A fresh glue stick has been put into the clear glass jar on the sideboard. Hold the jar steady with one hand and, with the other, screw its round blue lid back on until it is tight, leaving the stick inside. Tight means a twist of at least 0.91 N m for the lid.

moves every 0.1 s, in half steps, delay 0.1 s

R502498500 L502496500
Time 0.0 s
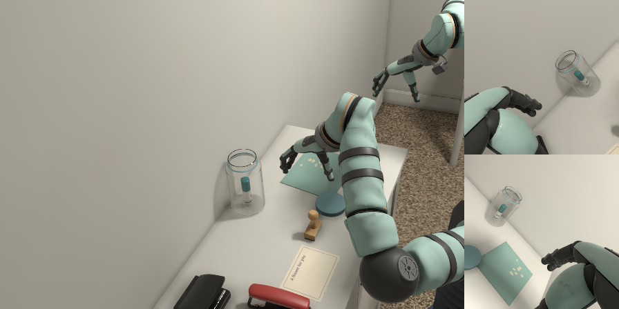C538 R578665503500600500412500547081t513490603i518589604m503590605e639629555 L517670444500600500588500453081t513510603i518411604m503410605e540660367

R504490499e506490497 L504488499e504490499
R508472497500500502500e521466489 L508470499500500502500e513466494
R510454497e528446484 L510452497e519446493
R510446497e526440484 L510444497e518440496
R506448499e520444485 L506448499e514444500
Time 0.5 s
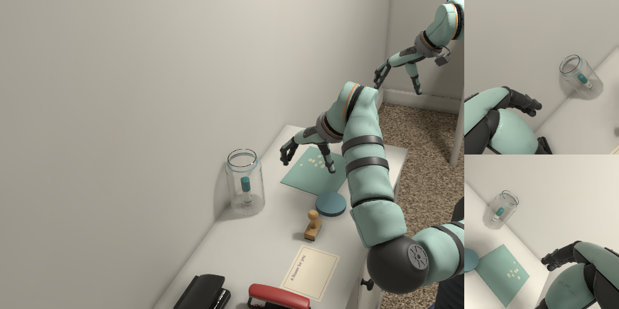C538 R579658503500600500412499547081t513490603i518589604m503590605e643622553 L517663444499600500588501453081t513510603i518411604m503410605e543653365

R498458502e514452488 L498460502e510452501
R495470505e509458491 L495472505e508458501
R495486505e503466495 L495486505e508468499
R498498502500500500500e498484498 L498498502
L502500500500500500500
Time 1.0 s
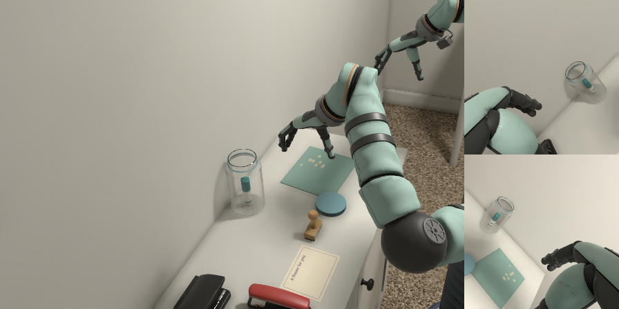C538 R578650503500600500412500547081t513490603i518589604m503590605e648608549 L517655444500600500588500453081t513510603i518411604m503410605e547639365

R502498502
R502494502500500500500
hold
Lt500501500i500499500
Lt500506498i500493497m500496498
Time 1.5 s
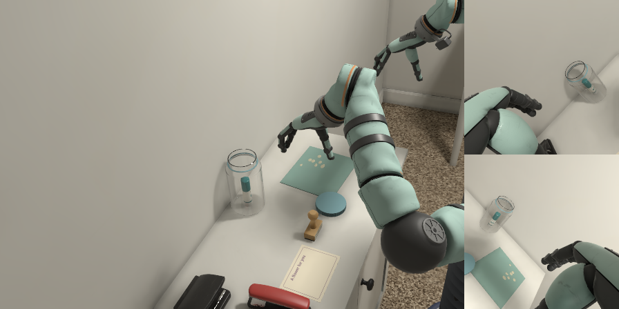C538 R578650503500600500412500547081t513490603i518589604m503590605e648608550 L516656444500600500588500453081t513510603i518411604m503410605e547639364

Lt499513493i500490494m500489494
Lt500517489i500483489m500484490
Lt500515489i500484488m500484489
Lt501509491m500489491
Li500495494
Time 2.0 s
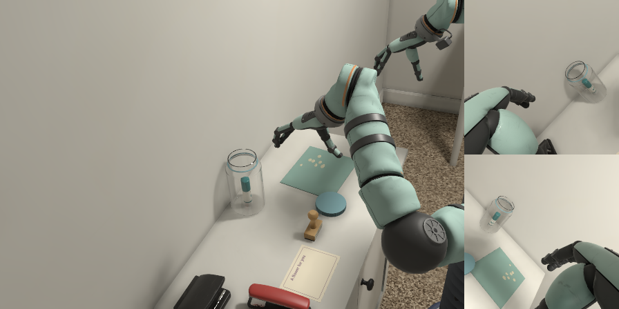C538 R578650503500600500412500547081t513490603i518589604m503590605e648608550 L517656444500600500588500453081t512527594i518396597m503395596e547639364

Lt500502498i500497497
Lt500501499i500499498m500499499
Rt500499500i500501500 Li500499499
Rt500494498i500507497m500504498
Rt499487493i500511494m500511494
Rt500483489i500517489m500514491
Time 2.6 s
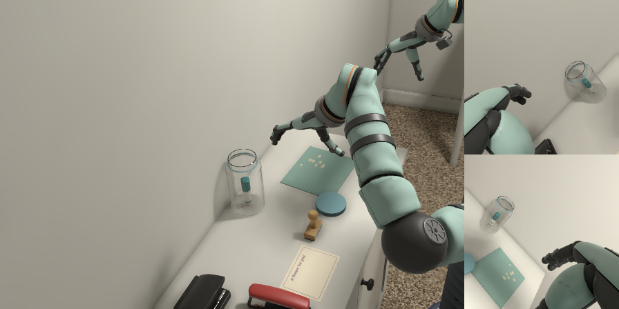C538 R578650503500600500412500547081t512487602i518592603m503592604e648608550 L517656444500600500588500453081t513531589i518390590m503390591e547639364

Rt501485489i500516488m500514490
Rt501491492
Ri500505494m500508494
Ri500503496
hold
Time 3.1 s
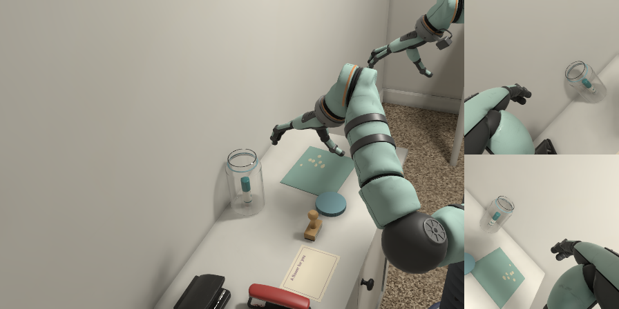C538 R578650503500600500412500547081t513469590i518609591m503609592e648608550 L517655444500600500588500453081t513531589i518390590m503390591e547639364

R498502498t500505504i500492506m500493506 L500500502502498500500
R491514495500498500500t500510508i500488509m500487509 L495508507506498499500
R481530493500496500500t500511508i500488509m500487509 L489518512512496498500
R466548489500494500500t500508506i500495504m500494504 L486526514518490500500
R455564484500492500500t500505503i500496502m500497502 L482532517524488499500
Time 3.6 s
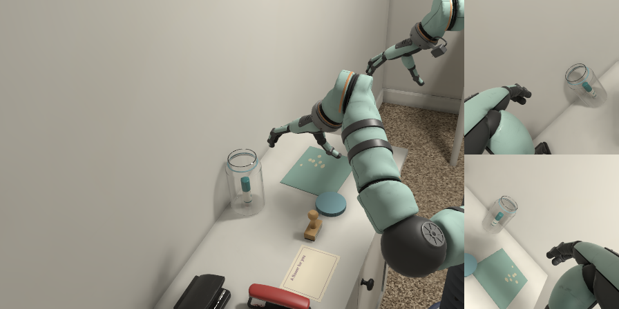C538 R575656502501600501411500545081t513478597i518599599m503599600e644609549 L515659446501600507590502456081t513531589i518390590m503389591e547641364

R449576481498490500500t500502501i500499500m500499500 L480536519530486498500
R445580479498490502500t500498498i500494503m500496502 L478538519532484498500
R445582479500490502500t500494496i500499501m500499501 L479540521532484498500
R445582481500490502500t500500501 L479540521532486500500
R445582481498490502500t500506503i500498501m500498500 L479540521532486500500
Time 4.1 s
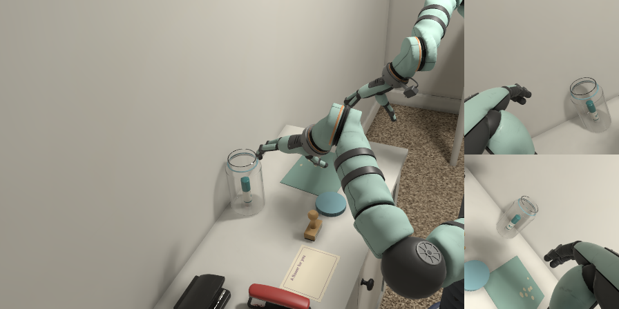C538 R559678497501600501407501537081t513478597i518595601m503596602e626618548 L508670453500594534595511471081t513531589i518390590m503389591e547648360

R445582481498490502500t500516506i500492503m500494501 L481540521532484498500
R445584481500490502500t500502501i500501500m500501500 L481542523532484498500
R449586483500490502500t500497498 L479542523532484500500
R456588486498490502500t500494498i500505498 L479542521532484500500
R462592487498490502500 L481542523532486498500
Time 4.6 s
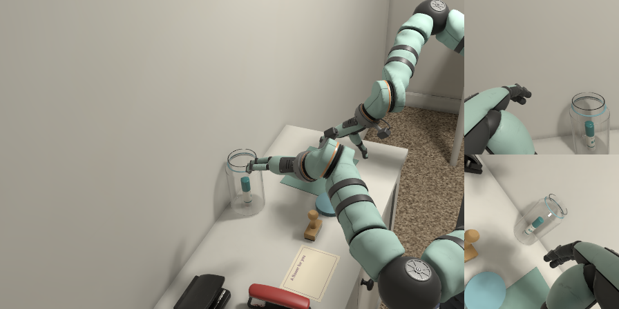C538 R544702491501600500404501528081t513484600i518595601m503596602e609634544 L501682460495579561598515489081t513531589i518390590m503389591e546657358

R470594490500492502500 L481542523532486498500
R481586495500494502500 L479542523532484500500
R492574497 L479542525532484500500
R498556500 L481540525532484498500
R500536500 L481540527530484498500e496576529
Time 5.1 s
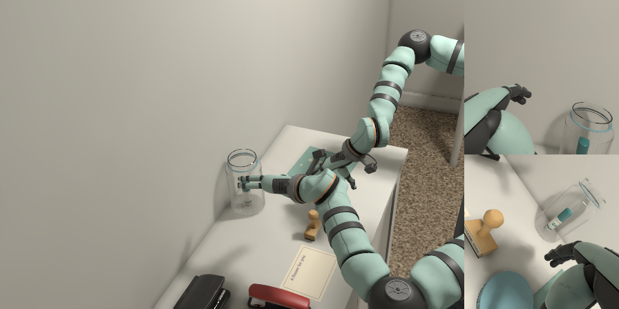C538 R537726489501600500403501523081t513483600i518596601m503596602e601653541 L494694467486557581599512508081t513531589i518390590m503389591e543673361

R502520502 L482540531532484500500e501588536
L482538533532484500500e510606545
L483536535530484500500e521616554
R504496499 L485532536530484500500e529614563
L487530536528486498500e533600566
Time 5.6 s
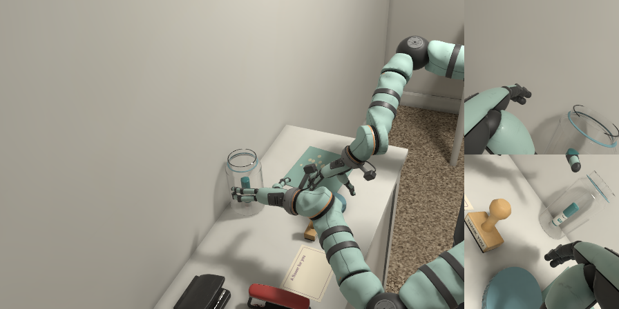C538 R537730489500600500403500523081t513483600i518596601m503596602e600657541 L488705476475532591597505525081t513531589i518390590m503389591e545699371

L487526536524488499500e536584568
L490520534516492500500e531560562
L494514527508494501500e519536548
L498506516e510518531
hold
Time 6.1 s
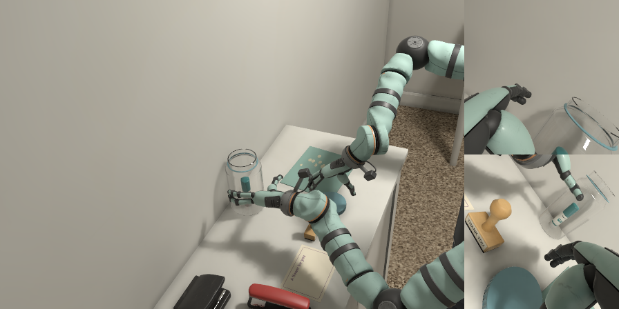C538 R537730489500600500403500523081t513483600i518596601m503596602e600657541 L485711484468517593594499533081t513531589i518390590m503389591e553718387

L502496502
hold
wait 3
R504494501 L504492499
L506492499
hold
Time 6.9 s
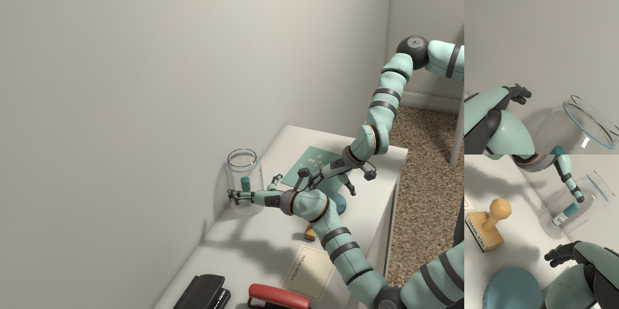C538 R537730489500600500403500523081t513483600i518596601m503596602e600657541 L484711485467517593594500533081t513531589i518390590m503389591e554719388

hold
R500508500 L499498510
R500520500 L495502519e502506528
R500530502 L490504528e506512542
R500534502 L489502536e507512550
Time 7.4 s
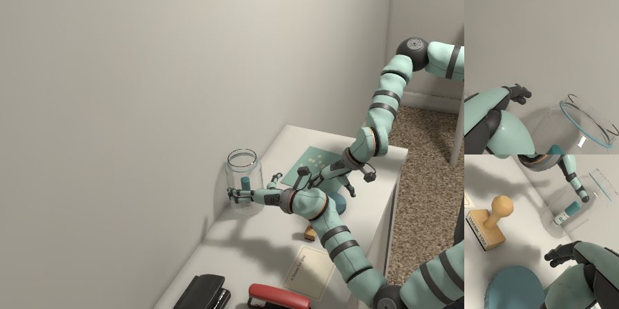C538 R537732489500600500403500523081t513483600i518596601m503596602e600659540 L484711487467517593594500533081t513531589i518390590m503389591e554720390

R502530500 L491500536500502502500e507508550
R502522500 L492498531
R502516500 L494496527
R502508500 L495496523
R502502500 L496498517
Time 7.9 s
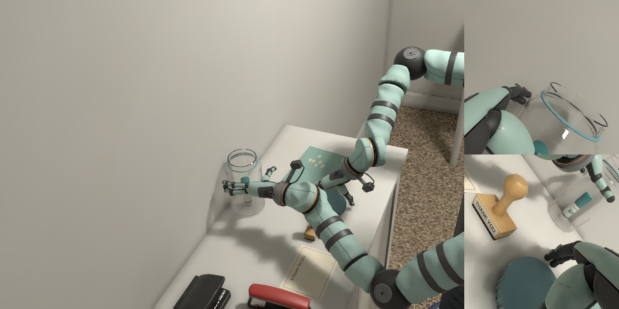C538 R536740490500600500403500523081t513483600i518596601m503596602e599665540 L481712496468517593595500532081t513531589i518390590m503389591e555721402

L498496514
L499496510
L501496506
L500496502
hold
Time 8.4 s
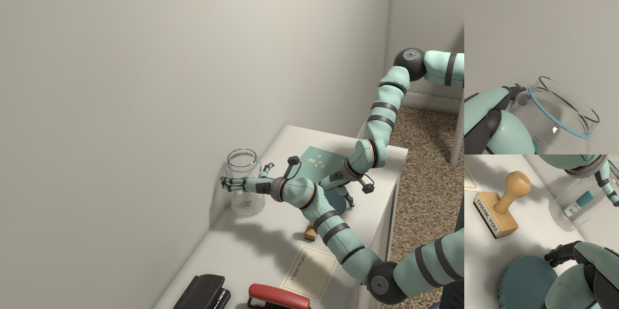C538 R536741490500600500403500523081t513483600i518596601m503596602e599665540 L479713499468517593595500532081t513531589i518390590m503389591e555720406

hold
L502496502t500498503i500504503m500503503
Lt500496504i500506504m500505504
L502496502t500496504i500506504m500505504
Lt500496503i500499499m500505504
Lt500502498m500505504
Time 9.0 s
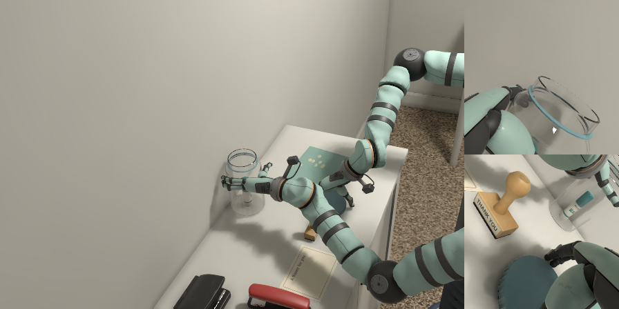C538 R536741490500600500403500523081t513483600i518596601m503596602e599665540 L479713500468517593595500532081t513528592i518395593m503394594e555720406

Lm500505504
Rt500504502i500496502m500496502 Lm500505503
Rt500507503i500494503m500494503 Lm500505504
Ri500494503m500494503 Lm500505503
Rt500505502i500495502m500494501 Lt500497502i500501501m500501500
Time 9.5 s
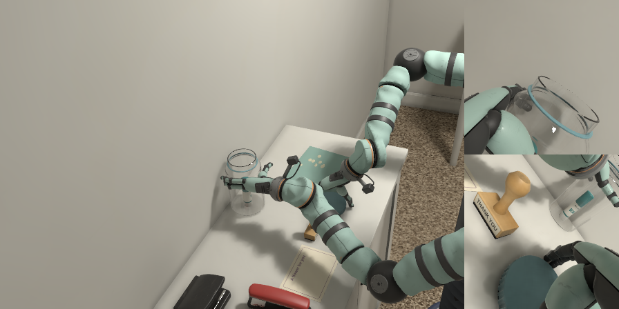C538 R536741490500600500403500523081t513485601i518593602m503593604e599665540 L479713500468517593595500532081t513530590i518392591m503400600e555720406

Ri500496502m500495501 Lt500490507i500507504m500504500
Rt500502501m500496500 Lt500482510i499512506m500508500
Rt500502501i500498501m500494500 Lt500482509i499513506m500510502
Rt500498499i500502499 Lt500485506i500511505m500514503
Rt500499500i500499500m500499500 Lt500493503i500505503
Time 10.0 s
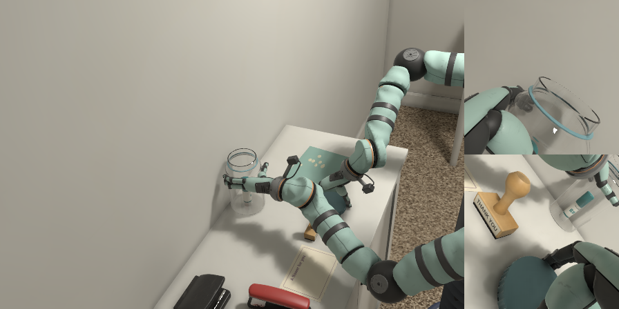C538 R536741490500600500403500523081t513490603i518588605m503586605e599665540 L479713500468517593595500532081t513518598i517401596m503403600e555720406

Rt500507502i500497501 Lt500498501i500502502m500512503
Rt500512503i500496501m500499500
Rt500509503i500498501m500498501 Lt500495502i500504503m500513504
Li500507503
R502492502 Lt501492503i500508504m499512503
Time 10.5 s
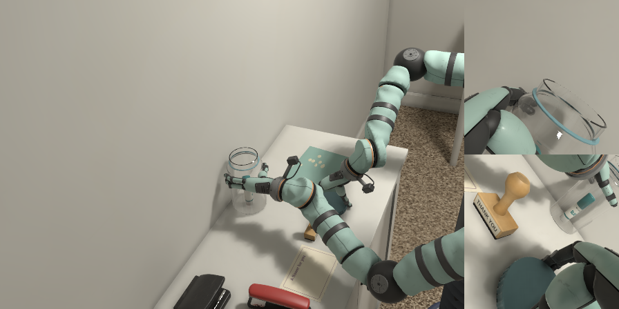C538 R536741489500600500403500523081t513489603i518586605m503585605e599665540 L479713500468517593595501533081t512515600i517405599m504408603e555720406

R502482502t500508502 Lt501490503i500509503m499515502
R502466500498498500500t500509502i500496501m500497500 Lt500488503i500510503m499515502
R504452499498494500500t500511503i500494502m500495500 Lt499486504i500511504m500516502
R505442505500486500500t500513503i500492502m500493500 Lt498486503i500512504
R506434511500476500500t500515503i499492502e522456525
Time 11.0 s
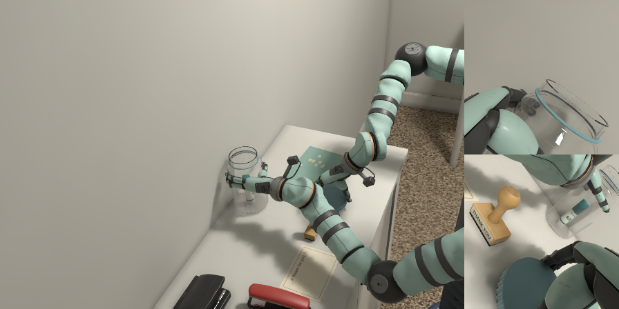C538 R537734490500600499402500521081t513491604i518586605m503584606e600661541 L479712500468517593595501532081t514514601i517408601m503410605e555720406

R509428519500470500500t500516503i499492502m500493500 Lt498484504i500513504m500517501
R509426523500468500500 Lt498483503i500515504m500518501
R509432523500470500500
R509442519500474500500
R506458513500482500500
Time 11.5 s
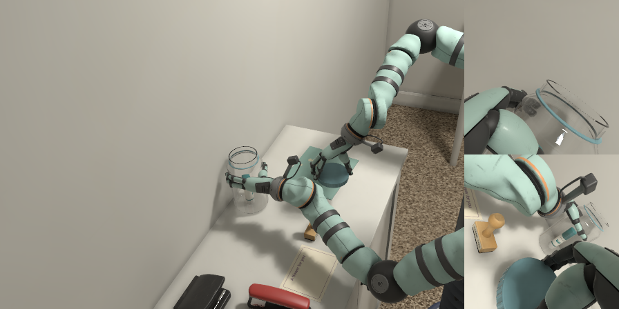C538 R538716495500600500400500494081t513491604i518586605m503584605e609649550 L479712500468517593595500532081t514513601i518408601m504410605e555720406

R503472508500490500500 Li500516504
R503484504
hold
Lt497483503i500517504m500519501
hold
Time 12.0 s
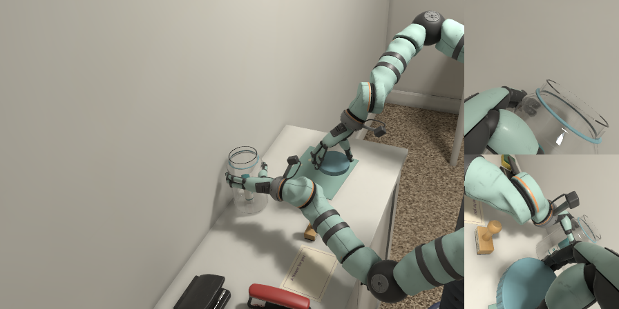C538 R539709497500600500401500485081t513491604i518585605m503584605e612646553 L479712500468517593595500532081t514513601i518408601m504410605e555720406

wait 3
R502500500 Lt497483503i500518504
hold
hold
Rt499516503m501493500
hold
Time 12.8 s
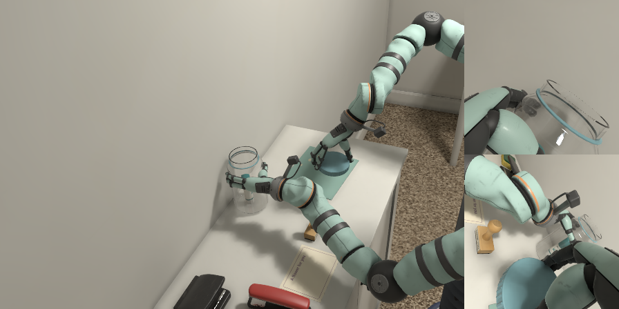C538 R539710497500600500401500485081t513491604i518585605m503584605e612646553 L479712500468517593595500532081t514514601i518409602m504410606e555720406

R504492499500498500500 L502494500
R504482499500496500500 L502490500i500519504
R502472500500492500500 L504482499500504500500
R502466500500484500500 L508472497502506500500
R504462497500476500500 L519470493502508500500
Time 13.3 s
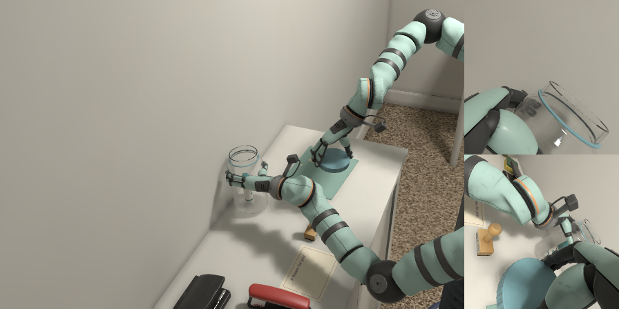C538 R539706497500600500402500480081t512491604i518585605m503584605e613645553 L479711500470517594595500531081t511514601i518409602m503410606e554719406

R504458497500470502500 L535478491502512502500
R502454500500468502500 L549488487502516502500t501483504
R500454500500466500500 L556492484502518500500e500504454
R492456497500464498500 L560494484504518499500e501502451
R483460494500464500500 L562496483504520501500t502482504i499517504e505502451
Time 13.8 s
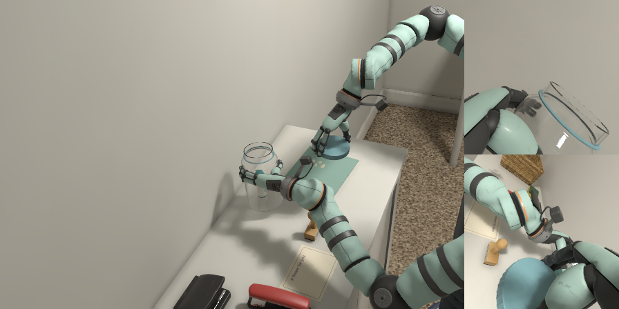C538 R538695497500600500412500452081t512491604i518585605m503584605e615644555 L491707497482515597598500518081t510515601i518410602m503411606e554720396

R475466493500464500500 L564496483504520501500e506500453
R466476490500464500500 L566498483504520501500
R460486489500464502500 L563496485504520501500
R460492489500464502500 L559496486502518500500
R460496487500466502500t501516503m500493500 L551500487502514500500
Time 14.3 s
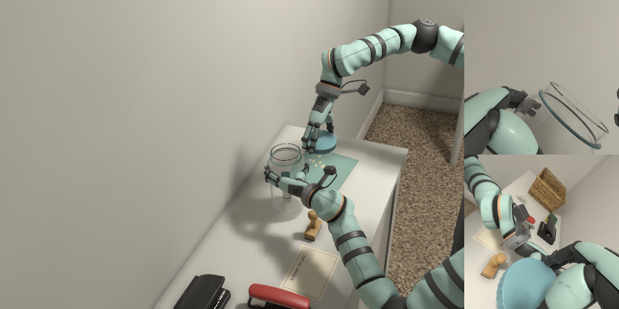C538 R529688494501600499434500425081t512491604i518585605m503584605e608650549 L508708493500511599600500500081t511515601i517409602m503411606e557721383

R460498487500466502500 L543504488502510500500t502482504i500518504m501519501
R464500489500468502500 L531510492502506500500
R471502492502472502500 L516516498
R477510495502478502500 L506516501
R485518496500482500500 L504512499
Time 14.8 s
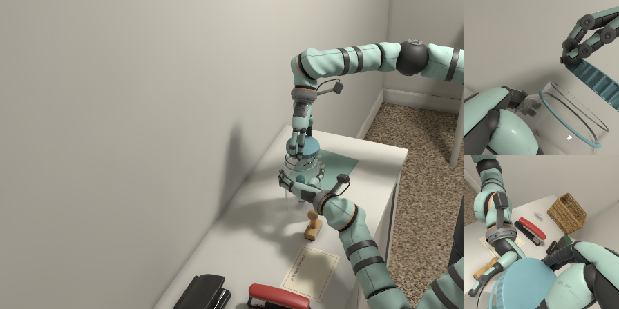C538 R518689491500600500460500408081t513491604i518585605m503584605e596656533 L516711491506510599600500494081t512515601i517410602m503411606e561724378

R494520497500488500500e484526454 L504504499
R500518500e491526479
R502512502
R504504501
hold
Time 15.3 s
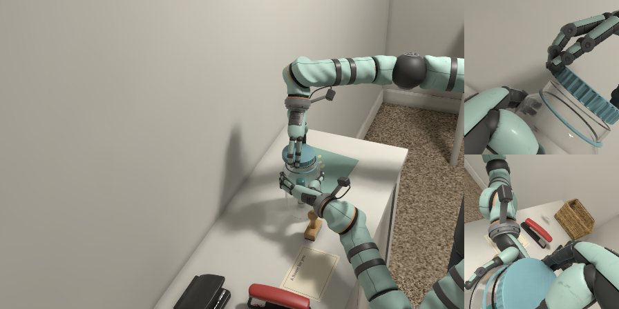C538 R516694491501600500467500406081t513491604i518585605m503584605e592661524 L517713490506510599600500494081t514515601i518410602m504411606e562725378

hold
hold
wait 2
R506496503
hold
hold
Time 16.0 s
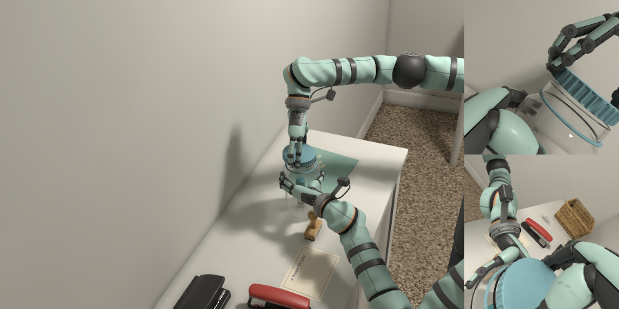C538 R516694491500600500467500406081t513491604i518585605m503584605e592661525 L517713490506510599600500494081t514515601i518410602m504411606e562725378

R504496501
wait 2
R508498499497498496500
R512502498497498490500
R508506499
R506508501499500496500
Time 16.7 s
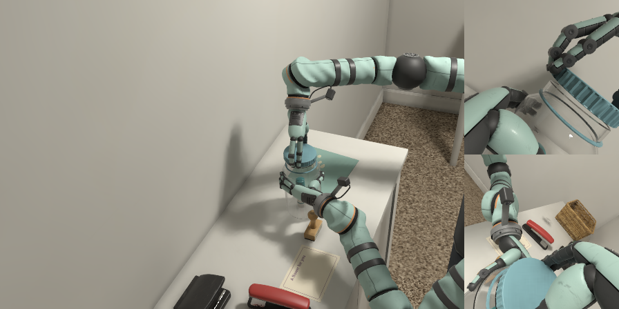C538 R517695491504600498468500405081t513491604i518585605m503584605e592661523 L517713490506510599600500494081t514515601i518410602m504411606e562725378

R506510501500500500500
R506510501501500504500
R506508501501502508500
R506508501503502510500
hold
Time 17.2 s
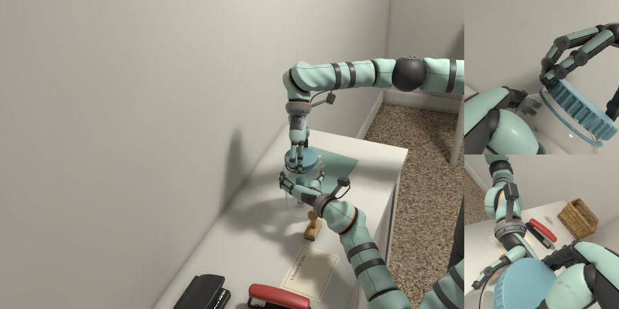C538 R517698491504600499467500405081t513491604i518585605m503584605e593663526 L517713490506510599600500494081t514515601i518410602m504411606e562725378

hold
hold
hold
Re497512492
Re496522488
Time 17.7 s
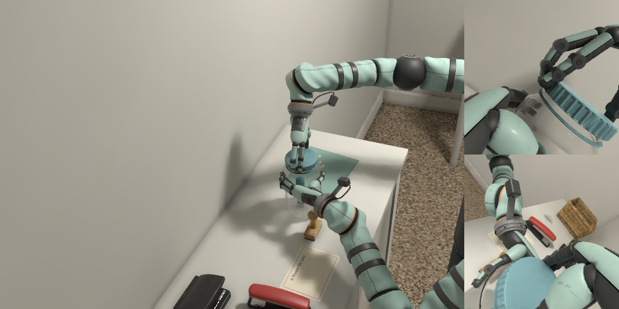C538 R517698490500600500467500406081t513491604i517586605m503584605e593664528 L517713490506510599600500494081t513515601i518410602m504411606e562725378

Re496524486
R504500501500502500500t500517503i500493501e497524490
R504500501500516500500e503528508
R502500502500538500500
R501500504500568500500
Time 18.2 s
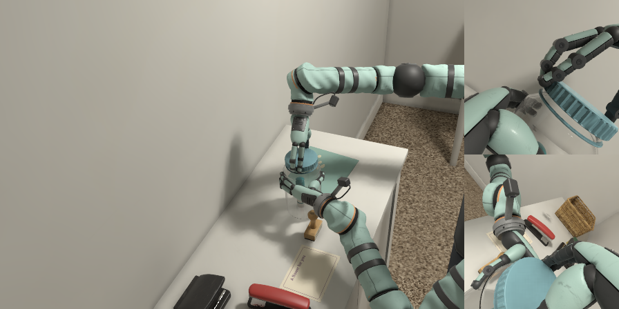C538 R517698490500600500462500407081t512491604i518586605m503584605e593670527 L517713490506510599600500494081t513515601i518410602m504411606e562725378

R503500504500590500500
R502500502500600500500
R502500502500602500500
R502500502498602500500t503517503
R500500502498604500500
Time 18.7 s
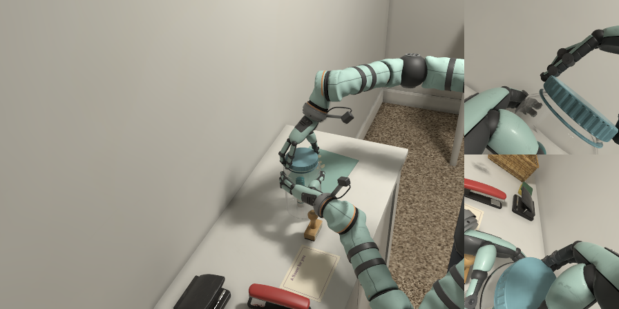C538 R517698491501600500407501464081t511491604i518586605m504584605e599668539 L517713490506510599600501494081t513515601i518410602m504411606e562725378

R500500502500604500500
R502500502502602500500
R503498504502602500500
R503498504502604500500
R505500503502604500500e475472392
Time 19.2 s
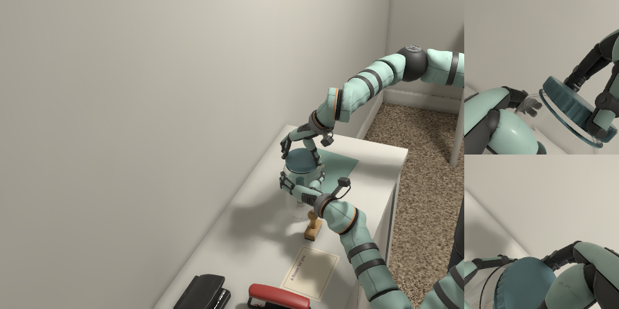C538 R517699491501600499417502556081t513491604i518586605m504584605e593657527 L517713490506510599600501494081t513515601i519410602m504411606e562725378

R504498501502598502500
R504496501502574502500
R506496501502544500500
R506498503502522500500
hold
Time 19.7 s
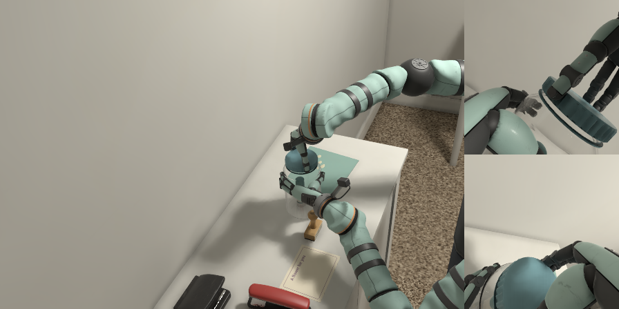C538 R517699491500600499478501598081t514491604i518586605m504584605e589654503 L517713490506510599600500494081t513515601i518410602m504411606e562725378

hold
hold
R504498499502498500500t500512503i499495501m500495500
R504498499500496500500t500503501i500499500m500499500
R506498501500496500500t500499500i500501500m500501500
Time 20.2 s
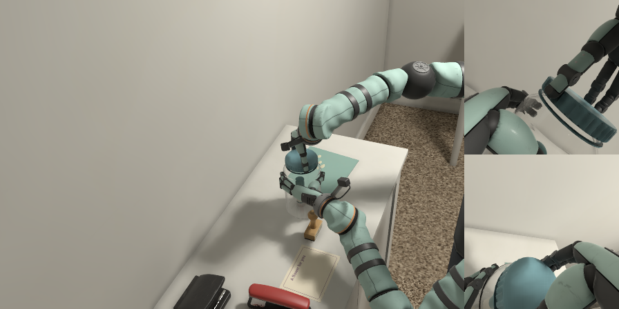C538 R517699491500600500480500598081t514490604i518586605m504583605e589654501 L517713490506510599600500494081t513515601i518410602m504411606e562725378

Ri500502500m500502500
Rt499499500i500502499m500502500
Rt499499500i500503499m500503500
Rt499496498i500510496m500507499
R504496501500498500500t499492496i500512494m500509497
R504496501500484500500t499495497i500509495
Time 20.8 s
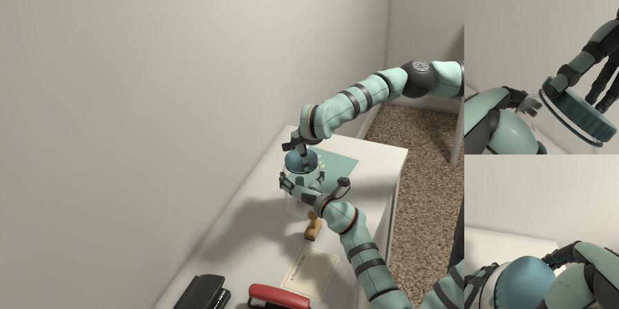C538 R517699491500600500479500598081t514488603i518590604m504588605e589654502 L516713490506510599600500494081t513515601i518410602m504411606e562725378

R504496501500466502500t499498499i500502498
R504498501500438502500t500501500
R504498499498414500500i500501499
R504496499498402500500t500501500
R502496500500400500500
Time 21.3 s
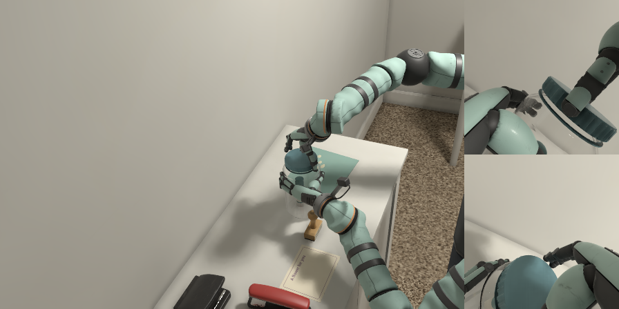C538 R517699491500600500438500578081t513484600i518594602m504595602e591654519 L516713490506510599600500494081t513515601i518410602m504411606e562725378

R502496500500400500500
R504496499498398500500
R504498501498398500500
R502498502500400500500
R502498502500400500500
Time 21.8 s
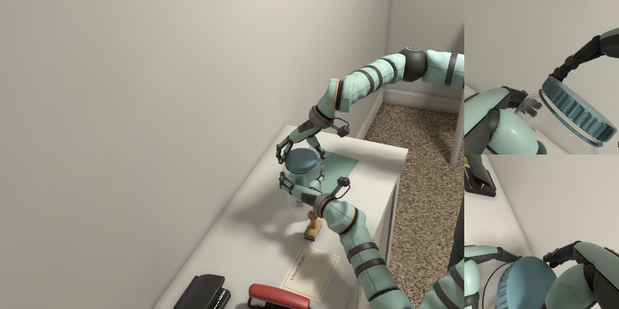C538 R517699490500600500400500493081t513484600i518593602m504595602e598665538 L517713490506510599600500494081t513515601i518410602m504411606e562725378

R504498501498400500500
R504498501498400500500
R504498499500404500500
R504498499500428502500
R504498499500454502500
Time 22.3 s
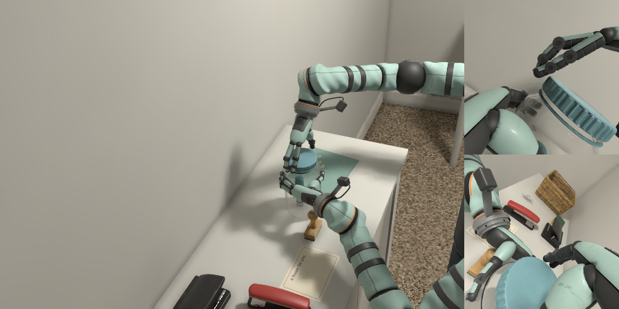C538 R517699491501600500448500415081t513484600i518593602m504595602e595671532 L517713490506510599600500494081t513515601i518410602m504411606e562725378

R504498499500476500500
hold
hold
hold
R499500504t500505503i500491503m500495503
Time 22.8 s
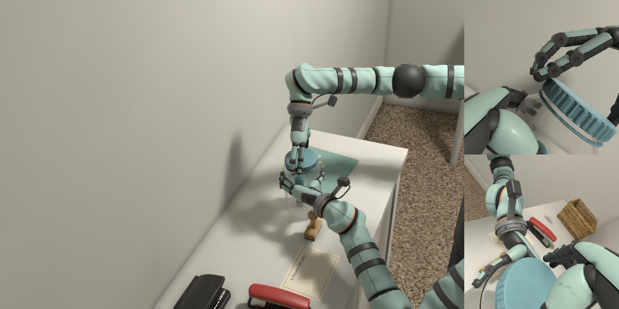C538 R517699490500600499468499405081t513484600i518593602m504595602e593669526 L517713490506510599600500494081t513515601i518410602m504411606e562725378

R497502506500498500500
R499500504t500505503m500494502
Rt500506502i500501500m500494501
Rt500501500m500495500
Rm500495500
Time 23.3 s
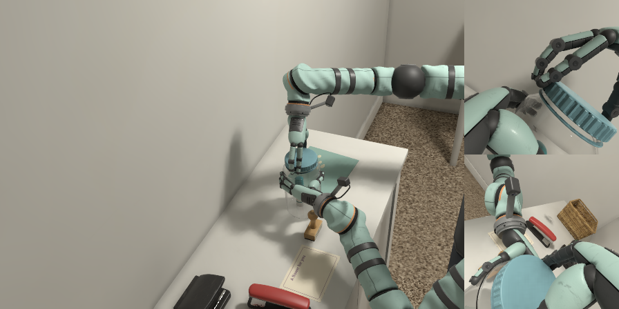C538 R516699491500600499469499405081t513488603i518586605m504588605e592668523 L517713490506510599600500494081t513515601i518410602m504411606e562725378

Rm500495500
Rm500495500
R505498503502514500500t500504501i499497501m500498500
R505498503500534500500t500507502i499494501m500498500
R505496505500556502500t500512503i499491502m500493500
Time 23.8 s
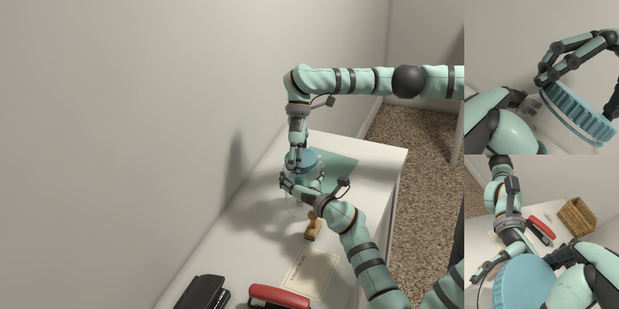C538 R516699491501600500465500406081t513489603i519588605m504584605e592669525 L516713490506510599600500494081t513515601i518410602m504411606e562725378

R507496505500572500500t500513503i499490501m500491500
R506498503498580500500t501513503i499491501m500491500
R506498501498582500500t501514503i499491501m500491500
R506496499498582500500t502516503m500490500e511468523
R506496499500582500500t502517504i499490502
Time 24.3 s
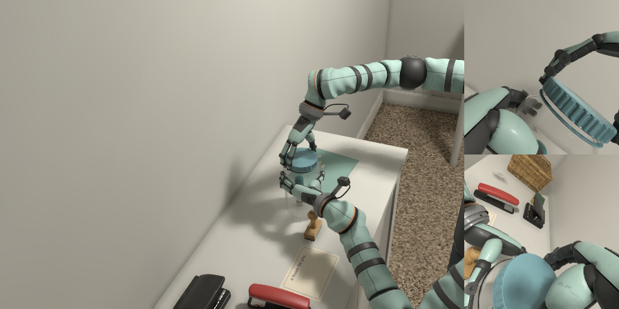C538 R517699492501600500415501448080t512491604i518584605m503583605e599670539 L517713491506510599600500494081t513515601i518410602m504411606e562725378

R506498501500582502500
R506498501498582502500t502519504i499488502m500489500
R506498499498582502500t502521504
R504498499500580502500t502522504i499487502
R504498499500572502500t502523504i499486502m500488500
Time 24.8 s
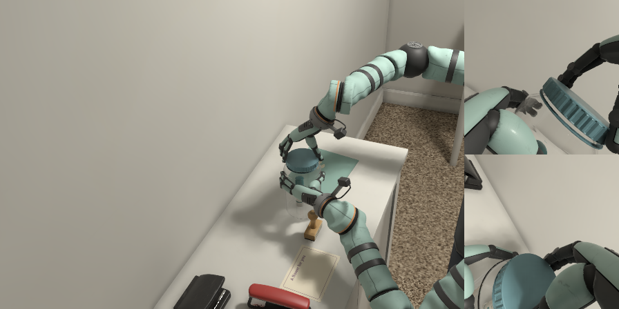C538 R518699492501600499403501522080t512491603i518584605m503583605e597659536 L517713490506510599600501494081t512515601i519410602m504411606e562724378

R504496499500564502500t501524504i499485502
R506496501502558502500t503525504i498484502m500487500
R506498501502554502500t507526504m500486500
R506498499502546502500t512527504i496483502 Lt503482504i497516503
R506498499502538502500t516528504m498485499
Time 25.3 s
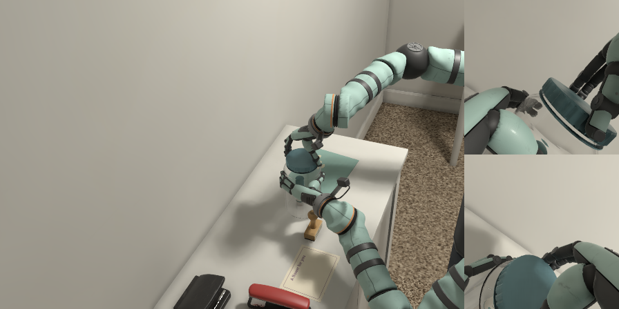C538 R518699492501600499431501572079t504492603i521583605m505583605e593653523 L517713490508510599600501492081t511515601i519410603m505411606e561724378

R504498501500530502500t519530504i495482501m497484499
R504498501500522502500t520531503i494481501m497483499
Rt521532503i494480501
R506498501502510500500t522533503m497483499
Rt523533503
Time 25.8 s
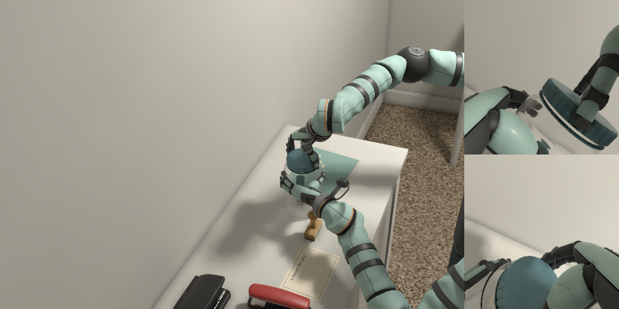C538 R518699491500600499445501584078t504492603i521583605m505583605e591652517 L517713490509510599600501491081t512515601i518411603m505412607e561723377

hold
R504498501500510502500t523533502i493480501m497483499
R505498503500518502500
R505498503500526500500
R504498499500522500500t522534502m498484499 Lt504481504m498517500
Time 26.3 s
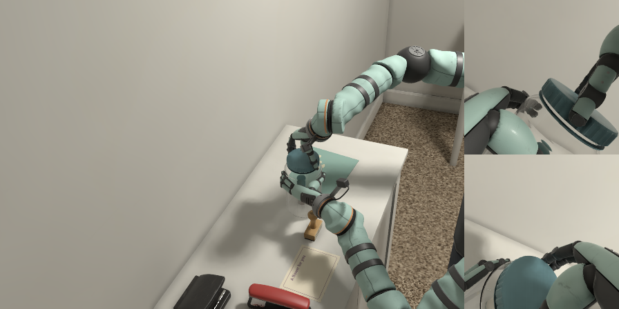C538 R518699492500600500448500586078t508492603i520583605m504583605e591652516 L517713490510510599600500490081t512516600i518411603m504412607e560723377

hold
hold
hold
R502500502500502500500t511517503i497490501m499492500 Lt501490503i499507502m500508501
R502500502500492500500t499500500i500499500m500500501 Lt499500500i501500500m501500500
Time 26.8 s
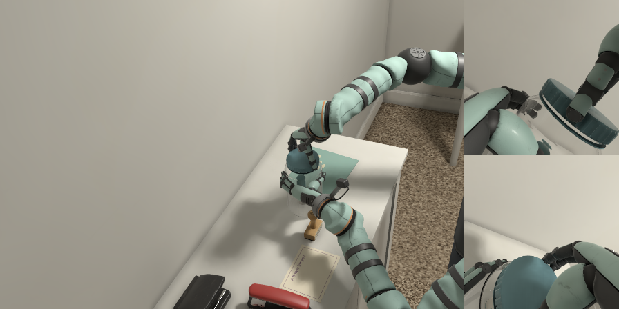C538 R518699491500600500453500588078t508492604i520583605m504583605e591652514 L517713490510510599599500490081t513516600i517412603m503413607e560723377

R504500501500484500500t499499500i500501500m500501500 Lt499501499i500499499m500499499
R504498499500480500500t499499500i500501501m500501500 L500498502t499501499i500499499m500498499
R504498499500486500500t501499500i500501501m500502500 Lt498501499i500498499m500498499
R504498499500492502500t500498499i500501500m500502500 Lt499502499i500497498m500497498
R504498499500496500500t502493496i499507496m500510497 Lt500507496i500489494m500490494
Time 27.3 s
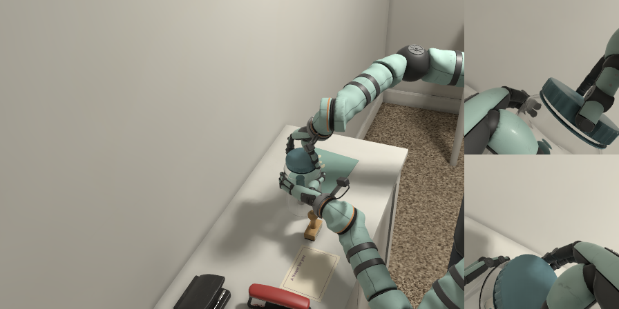C538 R518699492500600500440500580081t508489603i520588605m504585605e592652519 L517713490507510599600500493081t513519599i518409602m504410606e562724378

R502496500t503488494i498512493m500514494 Lt499512490i500484490m500483489
R502488500t506485492i498519486m500516492 Lt498511487i500485491m500486490
R504474501500498500500t507486490i498522480m500517488 L504496499t500506493m499491492
R512454502500492502500t504491493i499513488 L503494492i500496497m499494495
R523440503500486502500t500496495i500505496 L503492479t501501500e493486479
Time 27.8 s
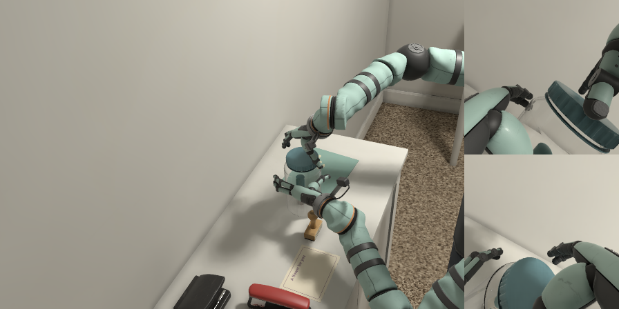C538 R518697491501600500438500578081t514473594i518606593m504604597e592651520 L516713490506510599600500494081t512531588i518392591m504394594e562725378

R543442504500478500500t499498497i501499502 L503488461m500497498e495480460
R561452506498472498500 L499484446
R565464505500472500500t498500498 L498474438
R557476504500476500500 L499466434
R541484504500484498500t499500500 L500466441
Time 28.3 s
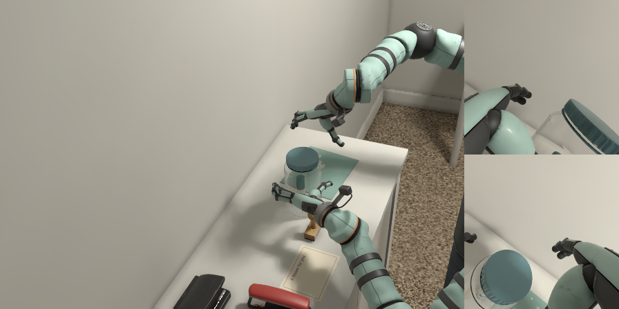C538 R529684492499600500423499563081t514469589i518610589m503611591e599643533 L516710478506510599600500494081t513531589i518390590m503389591e562719366

R527490502500492498500 L500470456
L500478472
R504496501 L502486484
L503490492
hold
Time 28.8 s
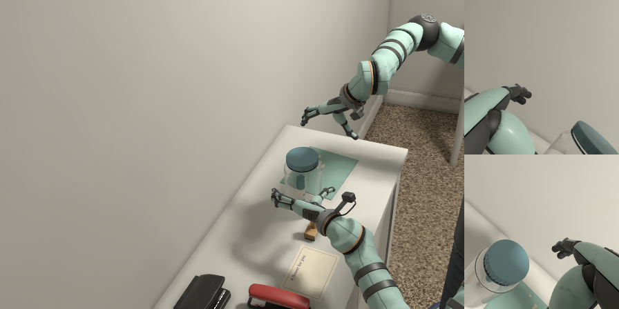C538 R535682493500600500418500557081t513469589i518610589m503611591e602642538 L515703467506510599600500494081t513531589i518390590m503389591e563711355

R504498501
hold
hold
hold
hold
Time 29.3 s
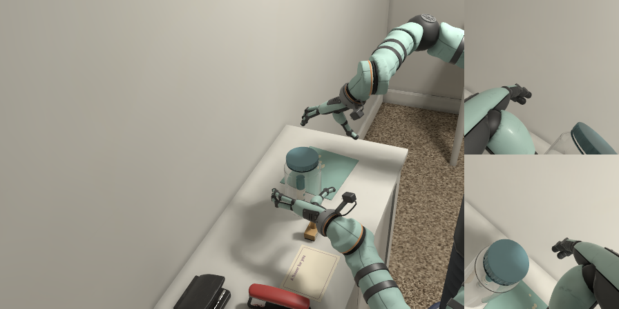C538 R535682493500600500418500557081t513469589i518610589m503611591e602642538 L515703467506510599600500494081t513531589i518390590m503389591e563711355

R502498500
hold
hold
hold
hold
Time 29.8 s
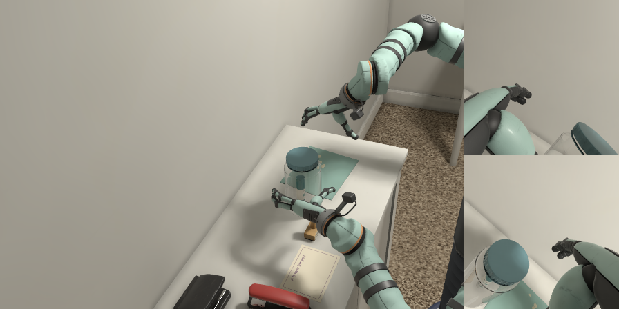C538 R535682493500600500418500557081t513469589i518610589m503611591e602642538 L515703467506510599600500494081t513531589i518390590m503389591e563711355

done
